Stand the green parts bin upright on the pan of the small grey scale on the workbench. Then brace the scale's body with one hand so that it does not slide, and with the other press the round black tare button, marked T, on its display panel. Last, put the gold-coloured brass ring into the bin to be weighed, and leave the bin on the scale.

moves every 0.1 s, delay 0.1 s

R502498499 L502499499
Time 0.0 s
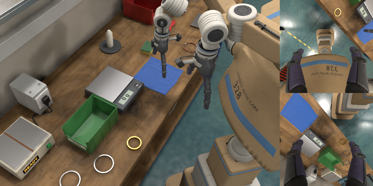C551 R524717469500600500524500403126t500426646i500574647e557629509 L549673395500600500475500597126t500575646i500426647e601613358

R502500499 L502501499
R501505499e501503497 L502506499e500506498
R501512499e503507495 L502512498e502512497
R502518499e503513495 L502518498e501518497
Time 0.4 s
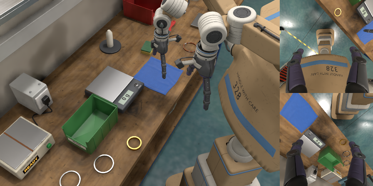C551 R524721469500600500524500403126t500426646i500574647e557630508 L549676395500600500475501597126t500575646i500426647e601616357

R502522499e501517496 L502522499e499519497
R502524499e499519497 L502525499e498520497
R501521499e500518497 L502522499e499520498
R502519499e501519498 L502520499e499521499
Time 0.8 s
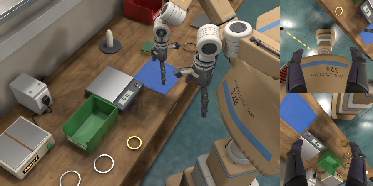C551 R524731469500600500524500403126t500426646i500574647e558638507 L549686395501600500476501597126t500575646i500426647e601624356

R502518499e501519498 L502518498e499521500
R502519499e500519498 L502519499e499521500
R501519499e500519498 L502520499e499521500
R501519499e500519498 L502520499e499521500
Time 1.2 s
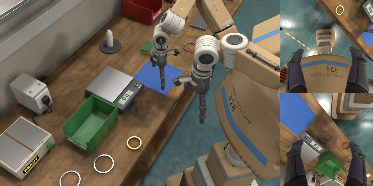C551 R524740469500600500524500403126t500426646i500574647e558646506 L549695395500600500475500597126t500575646i500426647e602632355

R501518500e500518498 L502518499e499521501
R502519500e500519498 L502519499e499521501
R502518499e500519498 L502519499e499521500
R502517499e500518498 L501518499e499520500
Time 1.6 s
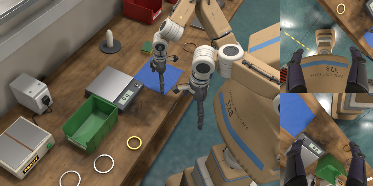C551 R524749469500600500524500403126t500426646i500574647e559654506 L549704395500600500475500597126t500575646i500426647e602641355

R501517499e500518498 L501518499e499520500
R501514499e502517498 L502514499e500520501
R501508499e503512498 L502508499e501516501
R502501499 Le500508501
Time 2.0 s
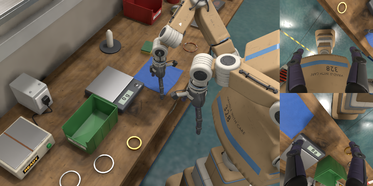C551 R524755469500600500524500403126t500426646i500574647e560660505 L549710395500600500475500597126t500575646i500426647e603648355

hold
L502499499
hold
hold
R501499502499497501500t500510500i500490500
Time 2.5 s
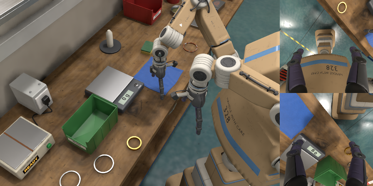C551 R524755469500600500524500403126t500426646i500574647e560660505 L549710395500600500475500597126t500575646i500426647e603648355

R500499505497494503500t500512500i500488500e503508515
R499499508495491504500t500511500i500489500e507512522 L502499499
R499500511494488505500t500508499i500490499
R498500513494486506500t500506500i500489500
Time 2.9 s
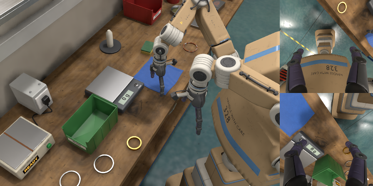C551 R523755472496600494535496406106t500439646i500561647e564664514 L549710395500600500475500597126t500575646i500426647e603648355

R498499514493485507500t500505500i500489500
R498498515493485508500t500506500i500488500
R498499516493485509500t500507500i500489500
R498499516493486509500t500508500i500489500
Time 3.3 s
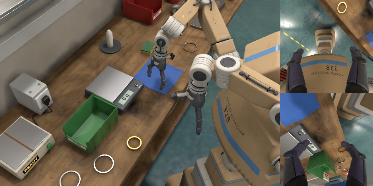C551 R521755478488598481555491417084t500446646i500547647e572674527 L549710395500600500475500597126t500575646i500426647e603648355

R498499516493486510500t500508500i500488500
R499499515494486510500t500508500i500495500
R499500514494487511500t500508500i500495500
R498500513494487512500t500508500i500497500
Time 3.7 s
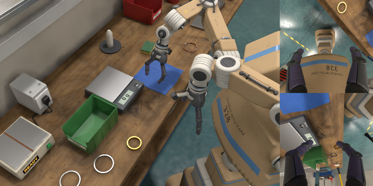C551 R519755485480592467573491432063t500457646i500536647e581691537 L549710395500600500475500597126t500575646i500426647e603648354

R497499512495486512500t500502500i500495499
R497499513496487512500t500511498i500480495
R496499513496487513500t500504499i500495499
R495499511496487514500t500515497i500484496
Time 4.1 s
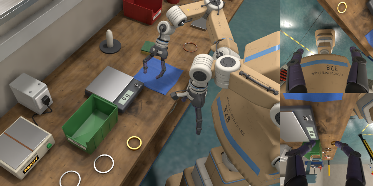C551 R517755490472585455586500448041t500466645i500524645e591693540 L549710395500600500475500597126t500575646i500426647e603648354

R494499510496488514500t500499501i500510502
R493499508497488514500
R492499506498488514500
R491499505498487514500
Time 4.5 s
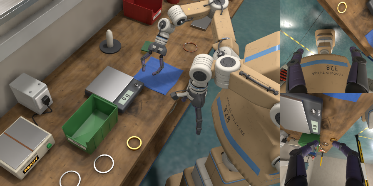C551 R514755494466575444592516465045t500468646i500530646e595693540 L549710395500600500475500597126t500575646i500426647e603648354

R489499503499487515500
R487499500501488515500
R485499497502488515500
R484499495503488514500
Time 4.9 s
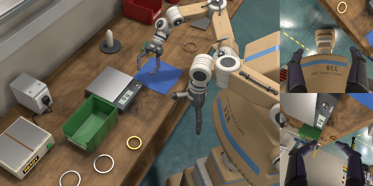C551 R508756495462567437592536483049t500467646i500532646e592696540 L549710395500600500475500597126t500575646i500426647e603648354

R482499493504488513500
R480498489505488513500
R477498486507488513500
R475498483509489512500
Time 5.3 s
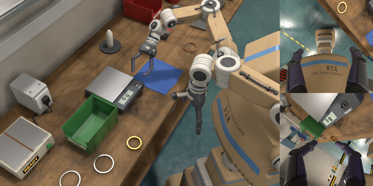C551 R499756491461564433584554502049t500467646i500532646e583701540 L549710395500600500475500597126t500575646i500426647e603648354

R473499481510489511500
R473499479511489509500e452546487
R473499477512489507500e445541477
R473497473514487506500e443521469
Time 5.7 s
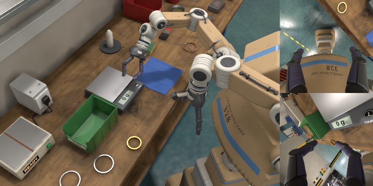C551 R487756483463567436573564524049t500467646i500533646e564717535 L549710395500600500475500597126t500575646i500426647e603648354

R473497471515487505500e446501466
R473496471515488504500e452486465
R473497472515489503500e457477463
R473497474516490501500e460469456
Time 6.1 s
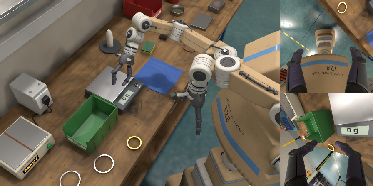C551 R475756471470577444561561551049t500466646i500533646e543714519 L549710395500600500475500597126t500575646i500426647e603648354

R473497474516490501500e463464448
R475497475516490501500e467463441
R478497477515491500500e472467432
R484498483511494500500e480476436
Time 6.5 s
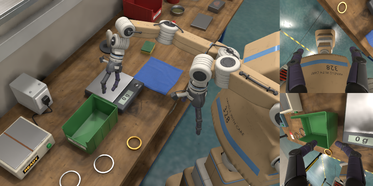C551 R464756461478588458551547572049t500466646i500533646e529699495 L549710395500600500475500597126t500575646i500426647e603648355

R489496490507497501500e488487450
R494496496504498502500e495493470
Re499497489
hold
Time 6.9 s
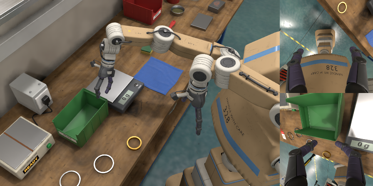C551 R459756457480591464546541579049t500466646i500533646e527695482 L549710395500600500475500597126t500575646i500426647e603648355

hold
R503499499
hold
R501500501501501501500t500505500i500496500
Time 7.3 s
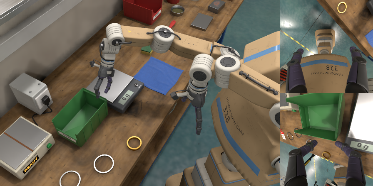C551 R459756457479591465546541579049t500466646i500533646e527695482 L549710395500600500475500597126t500575646i500426647e603648355

R495501505
R487504511501500503500t500505500i500495500
R477504517502499505500t500505500i500496500
R479513518503498504500t500504500i500496500
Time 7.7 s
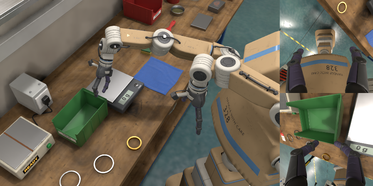C551 R453757461476591466546541579040t500472646i500528646e526697476 L549710395500600500475500597126t500575646i500426647e603648355

R489527512
R496538506501500502500t500510497i500485496
R501536504t500503499i500497499e497525502
R504528503t500498501i500502501e498521500
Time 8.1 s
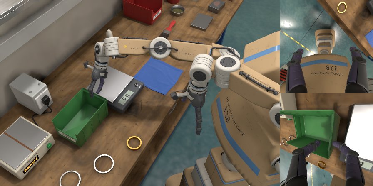C551 R448770466475591468543540581023t500480645i500519645e524706476 L549710395500600500475500597126t500575646i500426647e603648355

R505521503i500506502e499515502
R505514503t500497501
hold
R503500500
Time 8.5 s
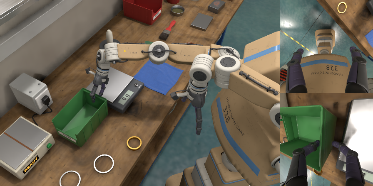C551 R448779467475591468543540581031t500476646i500524646e524710477 L549710395500600500475500597126t500575646i500426647e603648355

hold
hold
hold
R504498499t500504500i500497501
Rt500505500i500496501
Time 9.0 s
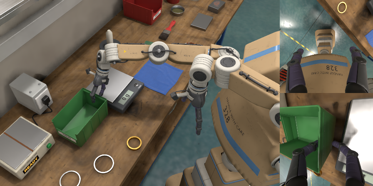C551 R448779467474591468543540581032t500476646i500524646e524710477 L549710395500600500475500597126t500575646i500426647e603648355

Rt500505500i500495500
Rt500505500i500494500
Rt500505500i500494500
Rt500505500i500494500
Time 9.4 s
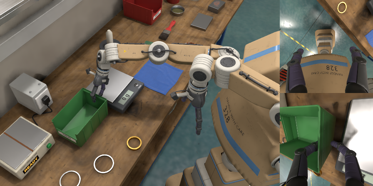C551 R448779467474591468543540581019t500482646i500518647e524710477 L549710395500600500475500597126t500575646i500426647e603648355

Rt500505500i500494500
Rt500505500i500494500
Rt500505500i500494500
Rt500505500i500494500
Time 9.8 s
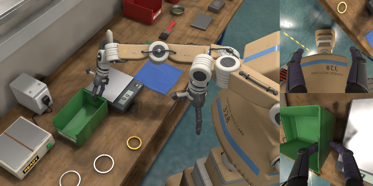C551 R448779467474591468543540581006t500489646i500511647e524710477 L549710395500600500475500597126t500575646i500426647e603648355

Rt500505500i500498499
R504492498t500508496i500486493
R504485498t500518489i500471483
R503474499t500526482i500460471
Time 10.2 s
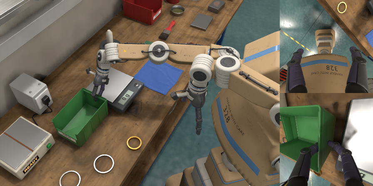C551 R448777467475591468543540581000t500492646i500509647e524708477 L549710395500600500475500597126t500575646i500426647e603648355

R504466499t500527482
R504467499
R504476499
R503486499
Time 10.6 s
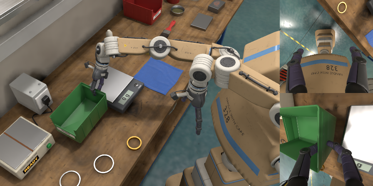C551 R449766467475592469543539581000t500493645i500508646e525701477 L549710395500600500475500597126t500575646i500426647e603648355

hold
R503497499
R503497499498500501500
hold
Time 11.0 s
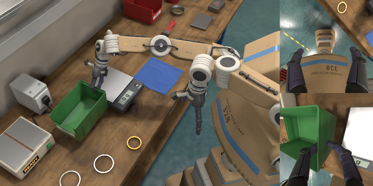C551 R448764467475592469543539581000t500493645i500508646e525701477 L549710395500600500475500597126t500575646i500426647e603648355

hold
R505492500
R508485501499501502500
R512481504499506502500
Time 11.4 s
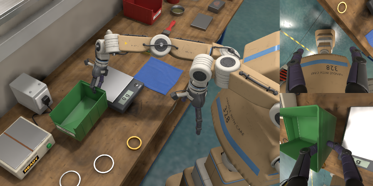C551 R449762468475591468543540581000t500493645i500508646e525699479 L549710395500600500475500597126t500575646i500426647e603648355

R517481505498512500500e508488527
R521485505499515499500e513493545
R520488506500517500500e516499550
R517491506499518501500e515501539
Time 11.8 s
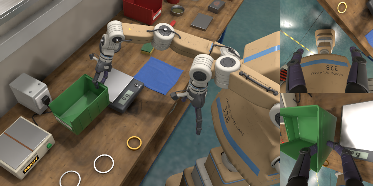C551 R455756470469591473557540572000t500493645i500508646e531695496 L549710395500600500475500597126t500575646i500426647e603648355

R515494504498518502500e511501528
R515497502499518501500e510500520
R515498503499518501500e508498515
R515498504498518501500e507497512
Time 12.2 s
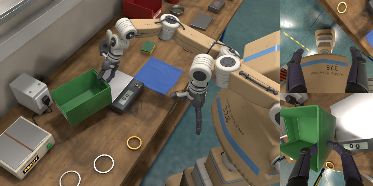C551 R460755473463591483574540554000t500493645i500508646e536695506 L549710395500600500475500597126t500575646i500426647e603648354

R515497505498518501500e506495509
R515498505499518501500e505493505
R514498505500518501500e503494502
R514497504499518501500e502493500
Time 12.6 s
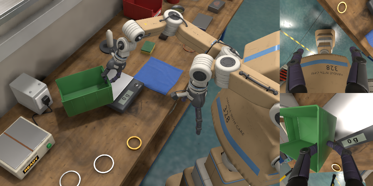C551 R466755476459591493586541531000t500493645i500508646e539692509 L549710395501600500475500597126t500575646i500426647e603648355

R514497504499518501500i500462473e502491499
R514498504499518501500e501490497
R514498504500518501500e500491495
R514497505500519501500e499491493
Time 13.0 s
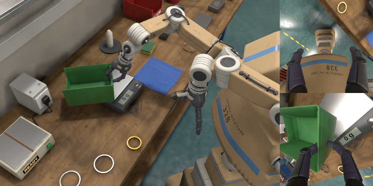C551 R471755479459591504591541507000t500493645i500508646e540688509 L549710395500600500475500597126t500575646i500426647e603648355

R514497505500519500500e499490492
R514497504500518501500e499489491
R514498504500518501500e499488490
R514498505500518501500e498490489
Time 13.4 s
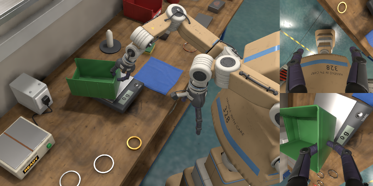C551 R476755481462591515590540482000t500493645i500508646e541683506 L549710395500600500475500597126t500575646i500426647e603648355

R513498505500518501500e497491488
R512502504500516501500e497492488
R511507503500514501500e496495489
R508513502501509501500e494501492
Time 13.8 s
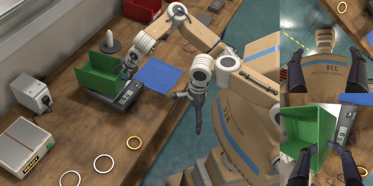C551 R481757484467591523582540459000t500493645i500508646e540680502 L549710395500600500475500597126t500575646i500426647e603648355

R504515501
R502512499
R502508499500500501500
R502503499
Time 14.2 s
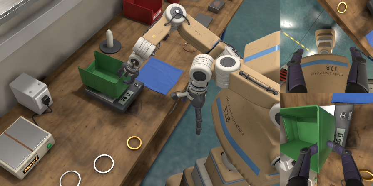C551 R482764484468591526580540455000t500493645i500507646e539682502 L549710395500600500475500597126t500575646i500426647e603648355

R502499499501500501500
R501498499
hold
R501499499501500500500t500523485i500467479
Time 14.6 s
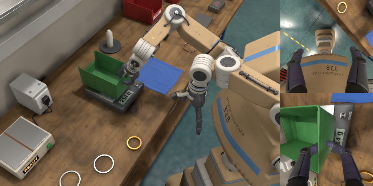C551 R482764484468591526580541455000t500493645i500507646e538682502 L549710395500600500475500597126t500575646i500426647e603648355

R501499500t500510495i500485493
R500499500t500499500i500501500
Rt500497500i500503500
R500499500t500496500i500505500
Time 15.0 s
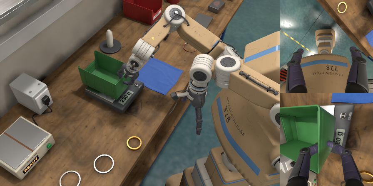C551 R482764484469591527580540455001t500491646i500509646e538682501 L549710395500600500475500597126t500575646i500426647e603648355

Rt500486500i500515500
R500498500t500475501i500529500
R501491500t500467500i500535500
R502483500t500464500i500537500
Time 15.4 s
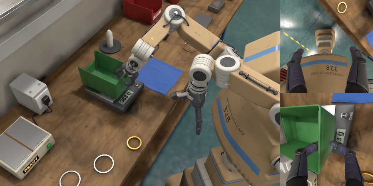C551 R482764485469591527580541455041t500471646i500529647e538682501 L549710395500600500475500597126t500575646i500426647e603648355

R502470499t500464500i500536500e508482495
R501458500t500477500e512475493
R499452506498499502500t500489499e517478503
R498454515495498504500t500496499
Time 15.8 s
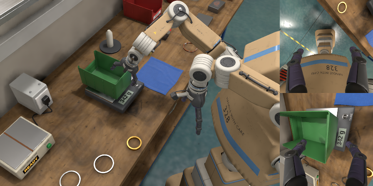C551 R481750485468591526580541456121t500431647i500569647e544673501 L549710395500600500475500597126t500575646i500426647e603648355

R496467528491497507500
R494481537488496510500t500499500
R493491542487495511500
R492494544486495512500
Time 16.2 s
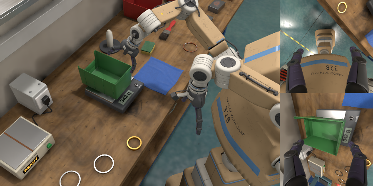C551 R478739498457589510577543453125t500429646i500570647e556679520 L549710395500600500475500597126t500575646i500426647e603648355

R491499546485496511500e524545539
R491504548485497509500e517544528
R493516546487498505500e510536517
R496528538490499500500
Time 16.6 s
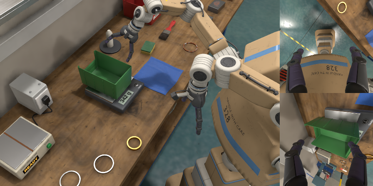C551 R473740518445583487575542448125t500429646i500570647e563696532 L549710395500600500475500597126t500575646i500426647e603648354

R501540527493498496500
R507546515496497493500
R513549506497496491500
R516549502497495492500
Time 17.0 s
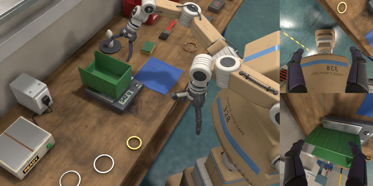C551 R474758528453585477580530447125t500429646i500570647e560701532 L549710395500600500475500597126t500575646i500426647e603648354

R517547501498497492500e491516497
R517543500498499491500e488517495
R514533499498500493500
R509522498499501495500
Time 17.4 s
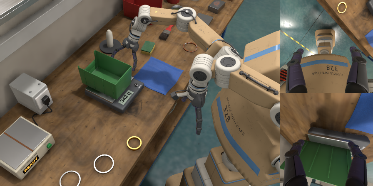C551 R481779529465589472585517450125t500429646i500570647e557707531 L549710395500600500475500597126t500575646i500426647e603648354

R506510498
hold
hold
hold
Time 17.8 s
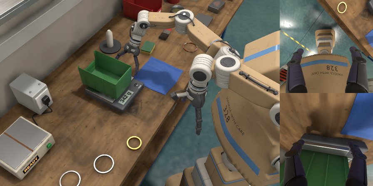C551 R482783528468590472585514449125t500429646i500570647e557708531 L549710395500600500475500597126t500575646i500426647e603648354

hold
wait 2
R503496498
hold
hold
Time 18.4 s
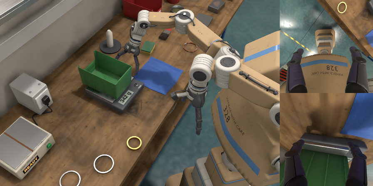C551 R483783528468590472585514449125t500429646i500570647e557708531 L549710395500600500475500597126t500575646i500426647e603648354

hold
R501505498
R500513497
R498518496
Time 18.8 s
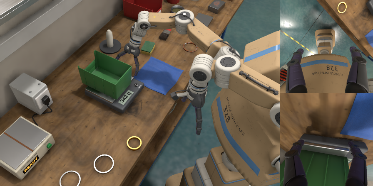C551 R482786528468590472585514449125t500429646i500570647e557709531 L549710395500600500475500597126t500575646i500426647e603648354

R497519494500499500500
R497512492500498500500
R497503490500498500500
R496499487500497501500
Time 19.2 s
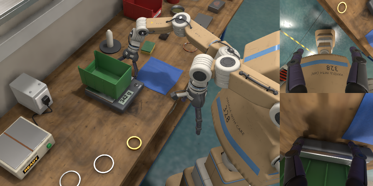C551 R480792525469591471586514451125t500429646i500570647e554711528 L549710395500600500475500597126t500575646i500426647e603648354

R496498486500496501500
R492497478500493501500
R488496471500490500500t500503501
R486496466500488501500t500506502
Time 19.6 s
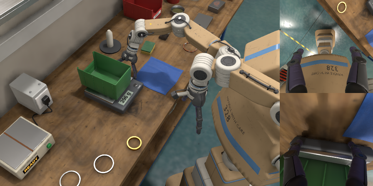C551 R478793521471591470588514455126t500424644i500570647e551711526 L549710396500600500475500597126t500575646i500426647e603648354

R486496463499488501500t500508502
R487496463499488501500t500509503
R488496464499487501500t500509503
R488497465499488501500t500509503
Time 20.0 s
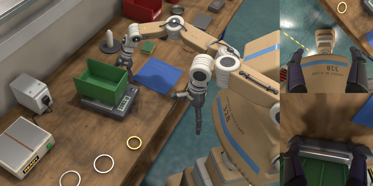C551 R473793509474591467593514466126t500426645i500571647e544710520 L549710395500600500475500597126t500575646i500426647e603648354

R488497464499488501500i500499500
R488497464499487501500t500508502
R488496464500488501500
R488496463499487501500t500507502
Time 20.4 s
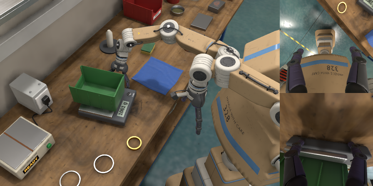C551 R468793499479591465596514477124t500430646i500570646e537711511 L549710395500600500475500597126t500575646i500426647e603648354

R490496464499487501500
R492497468499489501500
R494497472499491501500
R497497480
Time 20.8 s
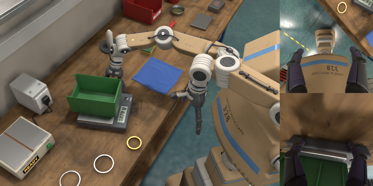C551 R463793490482591462598514487123t500431646i500571646e531712502 L549710395500600500475500597126t500575646i500426647e603648354

Rt500504502
R503495494t500503501
R504494501t500502501i500499501
R505493507
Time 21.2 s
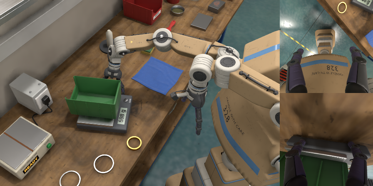C551 R463792488483591461598514489121t500433647i500570647e531712500 L549710395500600500475500597126t500575646i500426647e603648354

R505494510t500499500
R504496508t500497499
R503498502500499500500t500496499 L502499500
Rt500497499
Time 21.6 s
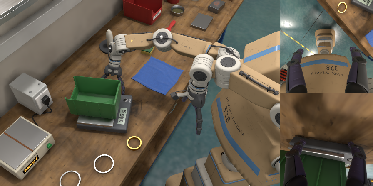C551 R463791491483590461599514491123t500431647i500570647e531712500 L549710395500600500475500597126t500575646i500426647e603648355

R503498499
hold
hold
R503498499
R504499499
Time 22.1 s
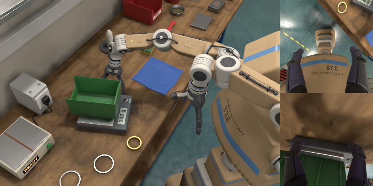C551 R463791491484590461599514491124t500429646i500570647e531712500 L549710395500600500475500597126t500575646i500426647e603648354

hold
hold
hold
R503490501t500512500i500489500 L498503502502501502500t500499500i500501500
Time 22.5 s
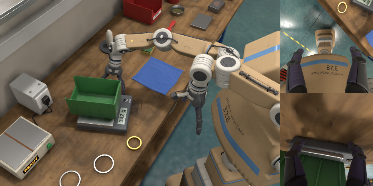C551 R464791492484590461599514491124t500429646i500570647e531712501 L549710395500600500475500597126t500575646i500426647e603648354

R503481503 L494508506504503504500
R505470506499502500500t500510499i500490499 L489514510506506507500
R507465506498504499500t500506499i500491499 L485519514509508510500
R511474503496509498500t500504500i500490500 L481522517510509512500
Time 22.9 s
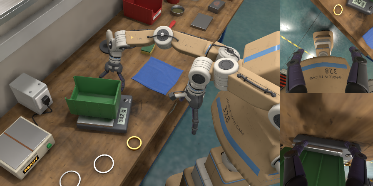C551 R464782494483590460598514489099t500442646i500558647e533705504 L545715399493600507482492598126t500574646i500427647e601648352

R515490498494514497500t500505500i500488500 L480523518511510512500e479508488
R516497496492516497500t500506500i500488500 L479524519512510513500e477510487
R516499494492516497500t500508500i500489500 L479524518511510513500e478511489
R517499493492517497500t500508500i500488500 L479525518512510513500e475514489
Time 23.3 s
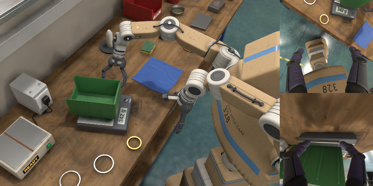C551 R469778494477587456594509468078t500449646i500544647e542706517 L535725407479595524498476597126t500574646i500427647e593652347

R517498492492517497500t500508500i500488500 L479524519512510513500e473517489
R517498491492517497500t500508500i500488500 L479525518512510514500
R518499491492516497500t500507500i500488500 L479525518511510514500
R519498490492516497500t500511500i500487500 L479525518511510513500
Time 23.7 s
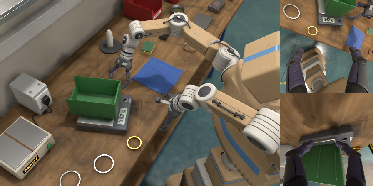C551 R475778490470583454583500445054t500459646i500530647e554710528 L525736416467584542519462591126t500574646i500427647e582659343

R519497488492516497500t500512500i500494500 L479525518512510513500e468533492
R520497486492516496500t500512500i500494500 L478526518512510513500e465541489
R520496484492516496500t500512500 L477525518512510513500e466548489
R519493482492517496500t500503499i500493498 L478525518512510513500e468555489
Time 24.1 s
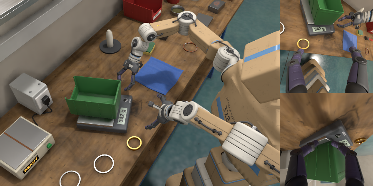C551 R483778485462580453567489427030t500473646i500520647e564712535 L515747425461570560539453579126t500574646i500427647e569675339

R517492480493517496500t500511496i500480492 L478526518512510513500e472560491
R513491478493516495500t500503499i500495498 L478526518511510513500e478564495
R508491477493516495500t500512497i500487495 L478526518511509513500e484567500
R502491479493515496500t500499502i500511504 L481526515511509512500e490564505
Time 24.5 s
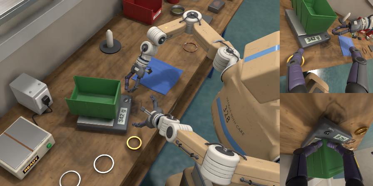C551 R489775477456578456546477414009t500482644i500508643e567712536 L505758434461552576559451564126t500574646i500427647e559700337

R498492481494514497500 L485525512511508512500e497560507
R498494486496511498500 L493521506508506509500e500549506
R499496490497507498500 L499515501505504506500e502533503
R500497495 L501507499503502504500e502516503
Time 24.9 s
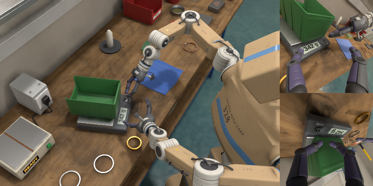C551 R488772470451577459528469409019t500482646i500517646e564712535 L499768438463537586572452551126t500574646i500427647e559719338

R500498498500501500500
hold
hold
R502498499
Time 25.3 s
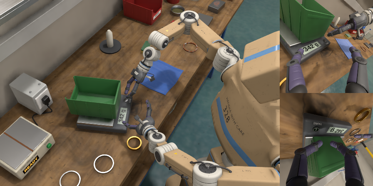C551 R487772470451577459526468409020t500481646i500518646e563711534 L499769438463534587573453549126t500574646i500427647e559721338

hold
L503498498
L503497497
L503497498
hold
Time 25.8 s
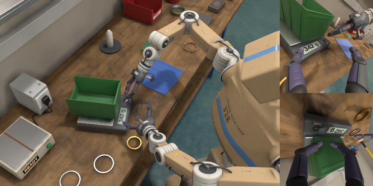C551 R487772470450577459526468409020t500481646i500518646e563711534 L499769438463534587573453549126t500574646i500427647e559720338

hold
L502504499
L501511500
L501515500
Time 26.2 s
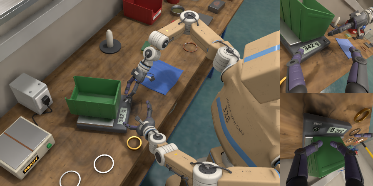C551 R487772470450577459526468409020t500481646i500518646e563711534 L499771438464534587573453549126t500574646i500427647e559722338

L501516500
R501498499 L502515500
L502511499
L502508499
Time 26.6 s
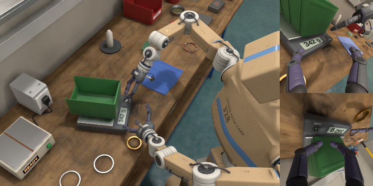C551 R487772470451577459526468409020t500481646i500518646e563711534 L499778438464534587573453549126t500574646i500427647e560728341

R501499499 L502507499
R501506500 L502507499
R500514500 L503508500
R498520501 L503508500i500497499
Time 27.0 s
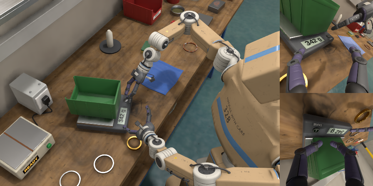C551 R487775470451577459526468409020t500481646i500518646e563712534 L499779438462533586574456550126t500574646i500430648e561729341

R498521501 Li500495499
R499517501 Li500494498
R501512500 Li500492498
R501508499 Li500491497
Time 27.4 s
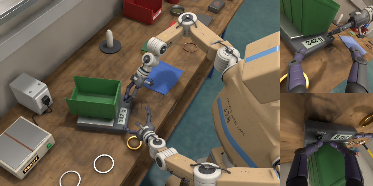C551 R486783470451577459526468409020t500481646i500518646e562714533 L498779438461534586575457551125t500573646i500432648e561729341

R501506499
Li500490496
Li500489496
R502503499t500497502 Li500489495
Li500488495
R502502499t500496502 Li500487495
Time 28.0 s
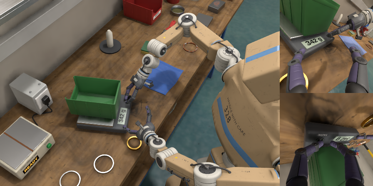C551 R486784470450576459526469409017t500484645i500518646e561714533 L499779438461533586575457551126t500573646i500430648e561729342

R502498498t500495502 L503506500i500487495
R503493498 Li500487495
R503487499t500495502 Li500486494
R503482500t500497501
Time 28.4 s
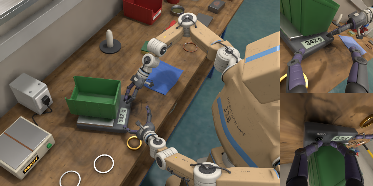C551 R487782470450577459526468409022t500479647i500518646e562714534 L499779438461533586575457551126t500574646i500430648e561729342

R503482499t500501499 Li500485494
R503486499t500503499
R501492499 Li500485493
Li500484493
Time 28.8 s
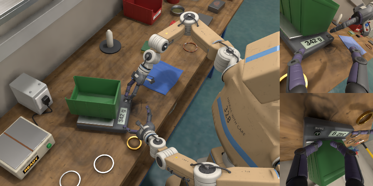C551 R488777470450577459526468409020t500481646i500518646e563713534 L499779438461533586575457550126t500574646i500429648e561729342

hold
Li500484493
hold
Li500483492
R500499499
R499499499
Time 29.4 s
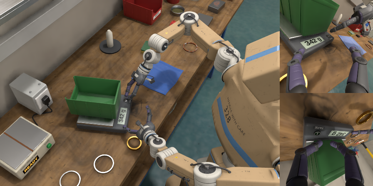C551 R487777470450577459526468409020t500482646i500518646e563713534 L499779438461533586575457550126t500574646i500429647e561729342

hold
Li500482492
hold
Li500482491
R500499497499501500500t500498500i500502500 L502504498i500482491
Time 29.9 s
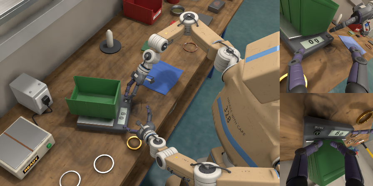C551 R487777470450577459526468409020t500482646i500518646e562713534 L499779439462533586575457550126t500574646i500428647e561729342

R500499490498502501500 L502496498
R501499479496505502500 L503487491i500482491
R503498466493509504500 L507478477
R503498456491511505500e481502488 L512474464i500503501
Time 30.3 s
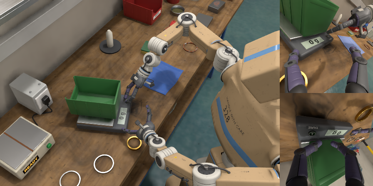C551 R486777462445573458520463409024t500480646i500520646e560714532 L500775435463534586574454550126t500574646i500412639e559724335

R503499452489513505500e475503484 L516479454i500513506
R499499453489514506500 L517485449i500514507
R495500456489514507500 L517488447i500510504
R492500458490514507500 L516489447i500505502
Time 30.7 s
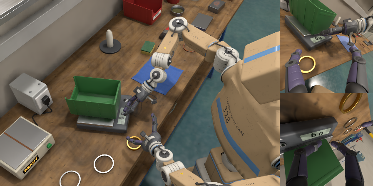C551 R485777442432561460506450414024t500480646i500520646e548716523 L506768414463534586573454550126t500574646i500425646e561714314

R489500460490515507500 L516489446
R486499464491515507500 L517489447e519485458
R483499468491515506500 L517489446e522485460
R480499472492516505500 L516489447e528492458
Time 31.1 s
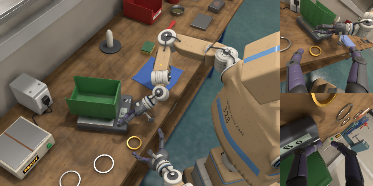C551 R479777427419550469492438422024t500480646i500520646e535724508 L513764391463534586573454550126t500574646i500427646e570707295

R477499478493517503500 L515490450e529496462
R476498482494518501500 L514491457
R475499487494518499500 L511493469
R475499492494517497500 L507495481
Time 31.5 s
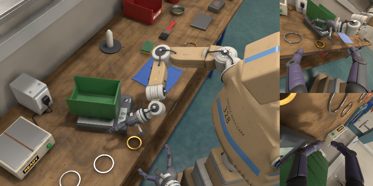C551 R468777418413546486474431433024t500480646i500520646e531735491 L518761373463534586573453550126t500574646i500427646e581705281

R477499497495517495500 L503498492
R479499500495517494500
R480500502495517493500
R482500503495516492500
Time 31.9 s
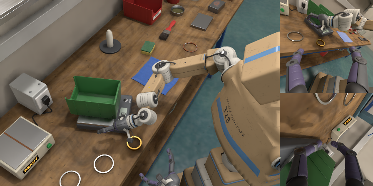C551 R458777418416554503453429448024t500480646i500520646e532745477 L519760371463534587573453549126t500574646i500427646e582705280

R485500505495515491500
R486501506495515491500
R488501506495515491500
R490501507495515491500
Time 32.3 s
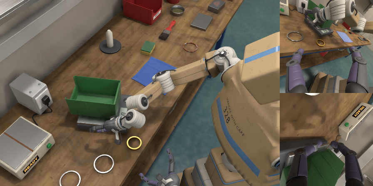C551 R452779420426565517433434466024t500480646i500520646e532745464 L519760371463534587573453549126t500574646i500427646e582705280

R491502507494515491500
R492502508494515491500
R495504508494515492500
R497504508494515493500
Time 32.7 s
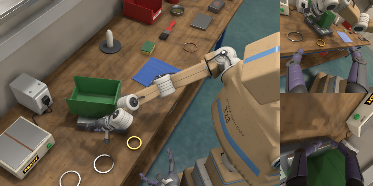C551 R448781423441577526419442488024t500480646i500520646e530739454 L519760371463534587573453549126t500574646i500427646e582705280

R498504507494514494500e497474476
R499504506495512495500
R500503505496509496500
R502501505497505497500
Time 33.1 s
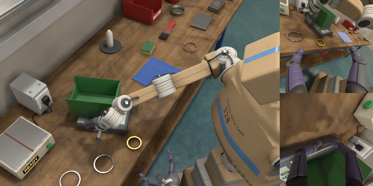C551 R447784425453583530414449507024t500480646i500520646e530729446 L519760371463534587573453549126t500574646i500427646e582705280

R503499504499502499500
hold
hold
hold
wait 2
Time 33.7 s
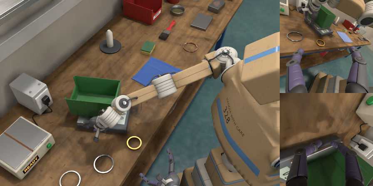C551 R446784426454584530414450509024t500480646i500520646e530728445 L519760371463534587573453549126t500574646i500427646e582705280

L501498502
L501499503
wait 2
L501498501
hold
R504501502
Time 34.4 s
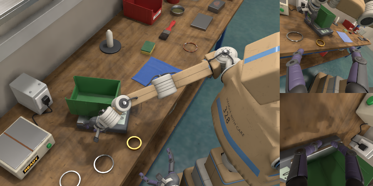C551 R446784426454584530414450509024t500480646i500520646e530728445 L519760371463534587573453549126t500574646i500427646e582705280

R505508503
R506514505
R506518508
R506516510
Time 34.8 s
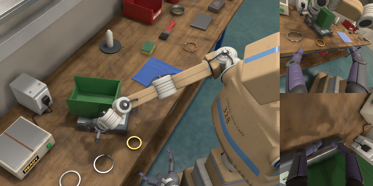C551 R447790427454584530414450509024t500480646i500520646e530732446 L519760371463534587573453549126t500574646i500427646e582705280

R505508512500502500500
R504502514500503500500
R503499515500503500500
R503499520500504500500
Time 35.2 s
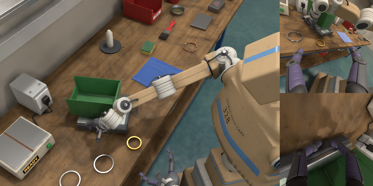C551 R448792430455584530414450511024t500479646i500520646e530735450 L519760371463534587573453549126t500574646i500427646e582705280

R504499529500505500500
R505499536501507500500
R505500539501508499500i500500501 L502498503
R505500538501507499500
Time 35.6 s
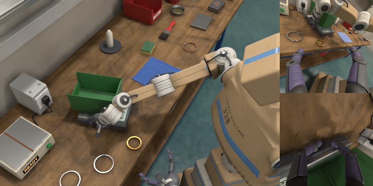C551 R448792439456584533416449518023t500480646i500520646e530739457 L519760371463534587573453549126t500574646i500427646e582705280

R505500538501507499500
R504500537501507499500
R505501538501508499500 L501499502
R505501538501508499500e498497513
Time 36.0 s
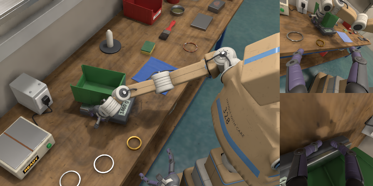C551 R448792451460584536417450526023t500480646i500520647e530741464 L519761371463534587573453549126t500574646i500427646e582705280

R505500539502507499500e498497513
R506500540502507499500t500499500e498497513 L501498502
R506501539502507499500i500501500e499498513
R505501536502506499500
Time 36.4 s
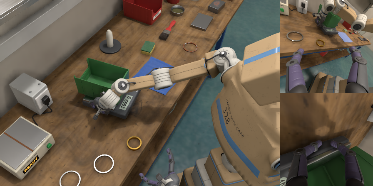C551 R448792463463584539421449533023t500479646i500519647e530742470 L519760371463534587573453549126t500574646i500427646e582705280

R505501532502505498500
R506500526502504498500t500500501
R505500517
R504500509502501499500t500501501
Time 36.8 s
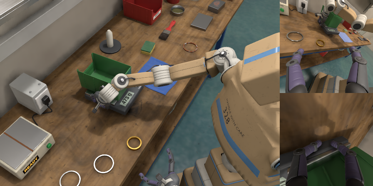C551 R448792471466584541422450538024t500479646i500520647e530741473 L519760371463534587573453549126t500574646i500427646e582705280

R502499502i500501500
R500497497
R498496493
R497495491
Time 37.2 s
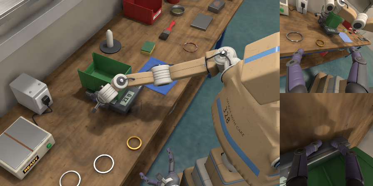C551 R447792470467584543422450538024t500480647i500520647e529739470 L519760371463534587573453549126t500574646i500427646e582705280

Rt500500499i500499500 L501499500
hold
hold
hold
hold
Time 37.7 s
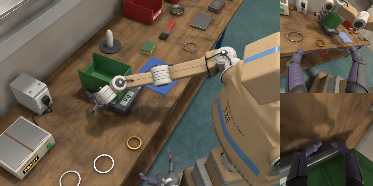C551 R447791468466584543422450537023t500480646i500520647e528737469 L519760371463534587573453549126t500574646i500427646e582705280

R503498500
R504498501
R505498502
hold
hold
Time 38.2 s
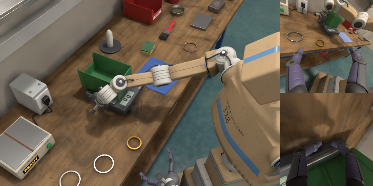C551 R447791469466584543422450537023t500480646i500520647e528738469 L519760371463534587573453549126t500574646i500427646e582705280

hold
R500492494t500489500i500511500
R497486488t500477500i500523500
R494481479498502503500t500468500i500533500
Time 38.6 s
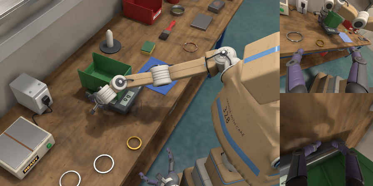C551 R446788466467584543422450537044t500468646i500529647e527735467 L519760371463534587573453549126t500574646i500427646e582705280

R493480472495504506500t500474500i500528500
R496482467491507509500i500517499
R500487466489509510500
R505491468488509511500
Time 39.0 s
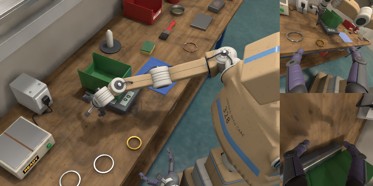C551 R443782453461585536432447550097t500443646i500556647e527733460 L519760371463534587573453549126t500574646i500427646e582705280

R510492469488509511500
R515496470488508511500
R519499470487507511500
R525503471486506510500
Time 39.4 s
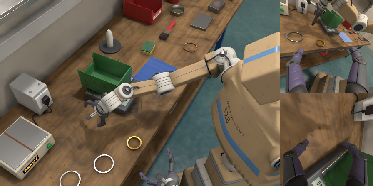C551 R448780439451583526448448568098t500443646i500557647e532745461 L519760371463534587573453549126t500574646i500427646e582705280

R530505474485506510500
R534506476485506509500
R538506477484505507500
R543505478483505505500
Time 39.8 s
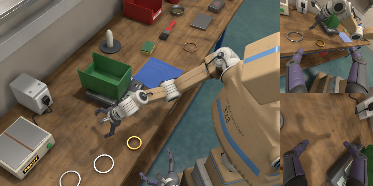C551 R462783427442581511460460582098t500443646i500557647e542761464 L519760371463534587573453549126t500574646i500427646e582705280

R547503480483506503500
R549500482483506501500
R550497484484506499500e530522493
R550494487484506496500e529519489
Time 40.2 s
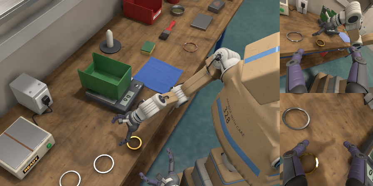C551 R483783419440580496469482593098t500443646i500557647e556773465 L519760371463534587573453549126t500574646i500427646e582705280

R544493490486506495500e524514489
R534494492490504496500
R522496496494503497500
R511498498
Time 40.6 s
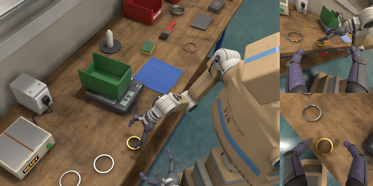C551 R498780415444581486475499597098t500443646i500557647e564777462 L519760371463534587573453549126t500574646i500427646e582705280

hold
R501499501500500500500
hold
R501500501
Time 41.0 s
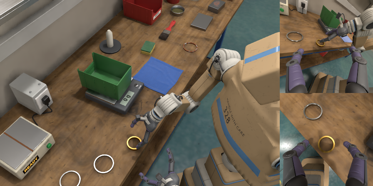C551 R498781415444582486475500597098t500443646i500557647e564778462 L519760371463534587573453549126t500574646i500427646e582705280

R500505501
R500511501
R500519502
R500525502
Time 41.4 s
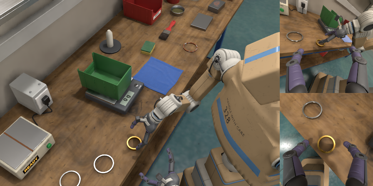C551 R498786415444582486475500597098t500443646i500557647e566779465 L519760371463534587573453549126t500574646i500427646e582705280

R500524502
R501521501
R501515501
R501510501
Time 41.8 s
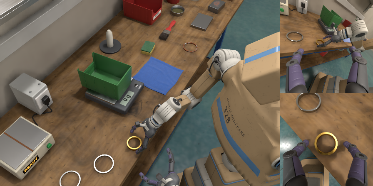C551 R498795415444582486475499597098t500443646i500557647e568780470 L519760371463534587573453549126t500574646i500427646e582705280

R502504501
R502501500
hold
hold
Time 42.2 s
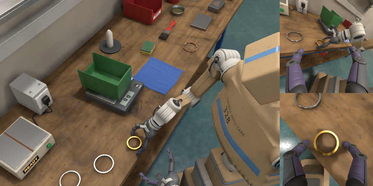C551 R498797415444582486475500597098t500443646i500557647e568780471 L519760371463534587573453549126t500574646i500427646e582705280

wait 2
R500499501
R499499501
hold
R500498500
hold
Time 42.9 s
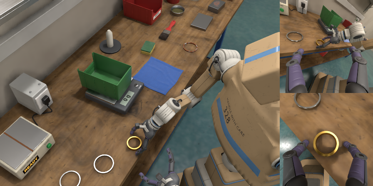C551 R497797415444582486475500597098t500443646i500557647e568780471 L519760371463534587573453549126t500574646i500427646e582705280

hold
R501499501t500513500i500488500
hold
Ri500488500
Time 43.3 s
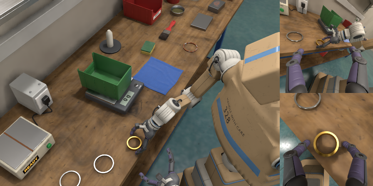C551 R497797415444582486475500597079t500452646i500548647e568780471 L519760371463534587573453549126t500574646i500427646e582705280

Rt500504500i500488500
Rt500503500i500495500
Rt500504500i500499500
Rt500499500i500491499
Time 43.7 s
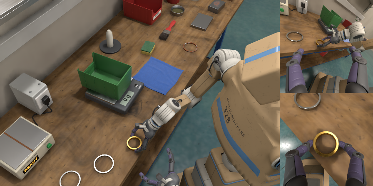C551 R497797415444582486475500597069t500456646i500542647e568780471 L519760371463534587573453549126t500574646i500427646e582705280

Rt500512499i500473495
Rt500525496i500457487
Rt500530494i500457485
R501496500t500535491i500455482
R501490500
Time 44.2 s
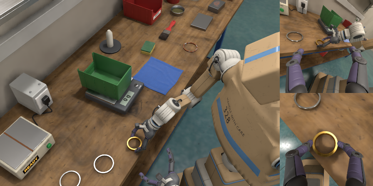C551 R497797415444582486475500597065t500456646i500537646e568780471 L519760371463534587573453549126t500574646i500427646e582705280

R501481501
R501474500t500533492
R501472500
R501477500
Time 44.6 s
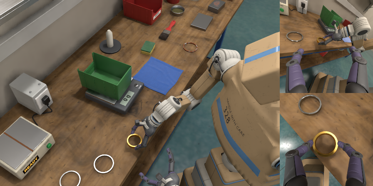C551 R497787415444582486475500597064t500456646i500537646e566779466 L519760371463534587573453549126t500574646i500427646e582705280

R501487501
R501493501
hold
hold
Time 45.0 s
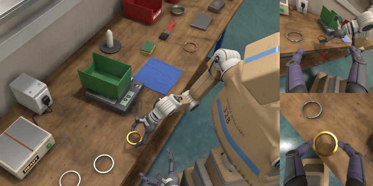C551 R498784415444582486475500597064t500456646i500537646e565778464 L519760371463534587573453549126t500574646i500427646e582705280

hold
R494496506
R486493512501500501500
R476490519501501501500
R468487525501501502500
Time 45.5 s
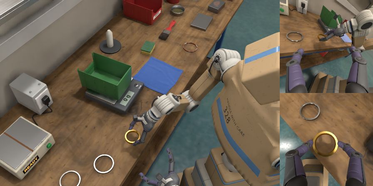C551 R493783418444582487475499597064t500456646i500537646e563777463 L519760371463534587573453549126t500574646i500427646e582705280

R462484529502501502500
R460483531502502502500
R459481532502502502500
R459479532502502502500
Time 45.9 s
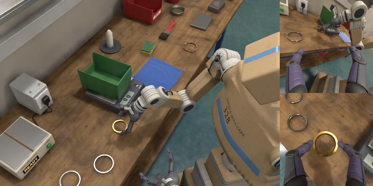C551 R476777431442581490477496597064t500456646i500537646e555772461 L519760371463534587573453549126t500574646i500427646e582705280

R460477531502501502500
R459476531502501501500
R460474530502501501500
R461472531502502500500
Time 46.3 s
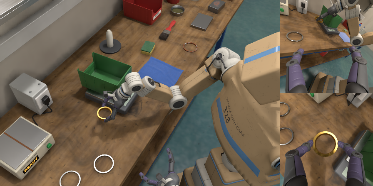C551 R458768443442581492479494597064t500456646i500537646e543761461 L519760371463534587573453549126t500574646i500427646e582705280

R465469531501501499500
R468465532501501499500
R473462533501500498500
R480460536501500496500
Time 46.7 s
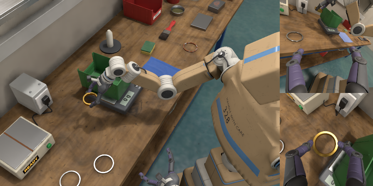C551 R442756457444582494480493598064t500456646i500537646e530742465 L519760371463534587573453549126t500574646i500427646e582705280

R492461539500500494500
R502463543500500493500
R513470546500499492500
R522480547500499490500
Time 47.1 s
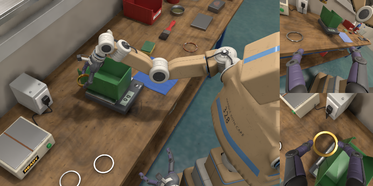C551 R439741474452588494478495597064t500456646i500537646e525724473 L519760371463534587573453549126t500574646i500427646e582705280

R527489548500499488500
R528500545500500487500
R523515539501500488500
R514530529501500491500
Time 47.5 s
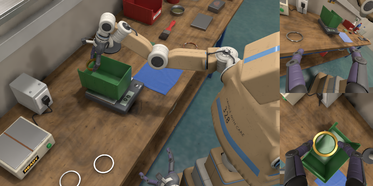C551 R449739494468595493476499597064t500456646i500537646e525717484 L519760372463534587573453549126t500574646i500427646e582705280

R504543517501500495500
R497550506
R493550500e502513504
R493549499
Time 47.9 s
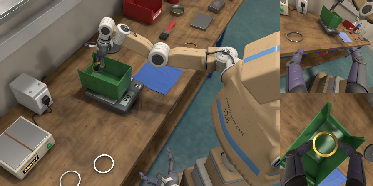C551 R449759501475597494476500597064t500456646i500537646e527724488 L519761372463534587573453549126t500574646i500427646e582705280

R495539499
R497528499
R500519499
R503513499
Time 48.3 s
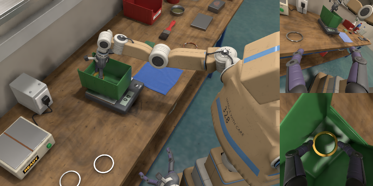C551 R446776501475597494476500597064t500456646i500537646e527725489 L519760372463534587573453549126t500574646i500427646e582705280

R505510499
R506508499
R506504499
hold
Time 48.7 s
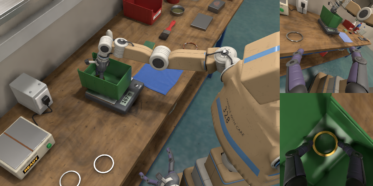C551 R447780501474596494476500597064t500456646i500537646e528729488 L519760371463534587573453549126t500574646i500427646e582705280

hold
hold
Rt500525495i500464489
Rt500508499i500487498
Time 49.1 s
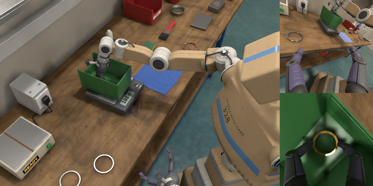C551 R447781501474597494476500597063t500457646i500537646e528730488 L519760372463534587573453549126t500574646i500427646e582705280

Rt500498500i500501500
Rt500496500i500503500
Rt500496500i500504500
Rt500493500i500511500
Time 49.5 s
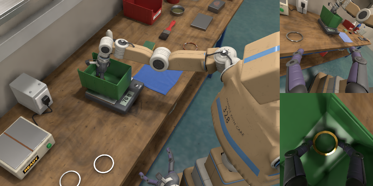C551 R447781501475597494476500597070t500453646i500540646e528730488 L519760372463534587573453549126t500574646i500427646e582705280

Rt500495500
Rt500499500i500506500
R503497499t500502500
R504490498
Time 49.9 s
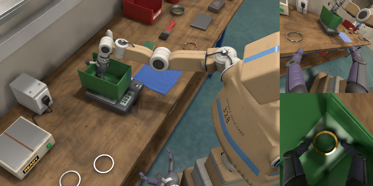C551 R447781501475597494476500597084t500449646i500549647e528729488 L519760372463534587573453549126t500574646i500427646e582705280

R505481498
R506468497
R507457496
R508448495
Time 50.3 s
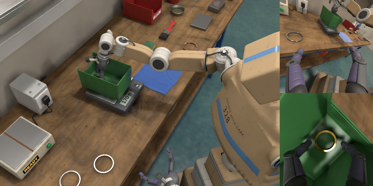C551 R448771501474596494476499597082t500450646i500549647e528728487 L519760372463534587573453549126t500574646i500427646e582705280

R509445495500500500500
R510445495500500504500
R511449494501500508500
R512456493502500513500
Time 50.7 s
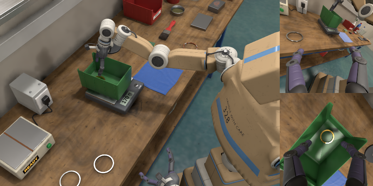C551 R451749499470595495477498597082t500450646i500549647e526725485 L519760372463534587573453549126t500574646i500427646e582705280

R513465494502500516500
R513473495502500516500
R511477495502500515500
R508482496501499512500e504514494
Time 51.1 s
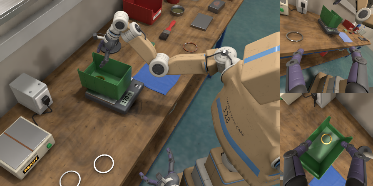C551 R455735497449586497478490597082t500450646i500549647e527734478 L519760371463534587573453549126t500574646i500427646e582705280

R506487497501500508500
R504493499
hold
hold
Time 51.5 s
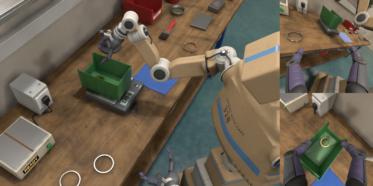C551 R457731496441580498479487597082t500450646i500549647e528736477 L519760371463534587573453549126t500574646i500427646e582705280

hold
hold
R502498499
hold
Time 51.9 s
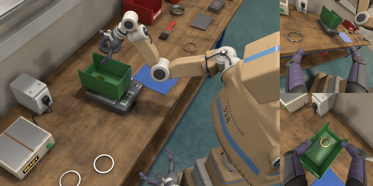C551 R457731496441581498479487597082t500450646i500549647e528736478 L519760371463534587573453549126t500574646i500427646e582705280

hold
hold
hold
hold
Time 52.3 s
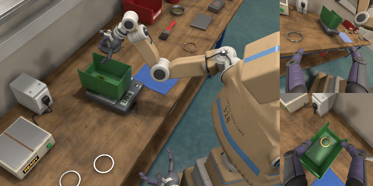C551 R457730496441581498479487597082t500450646i500549647e528736477 L519760371463534587573453549126t500574646i500427646e582705280

done
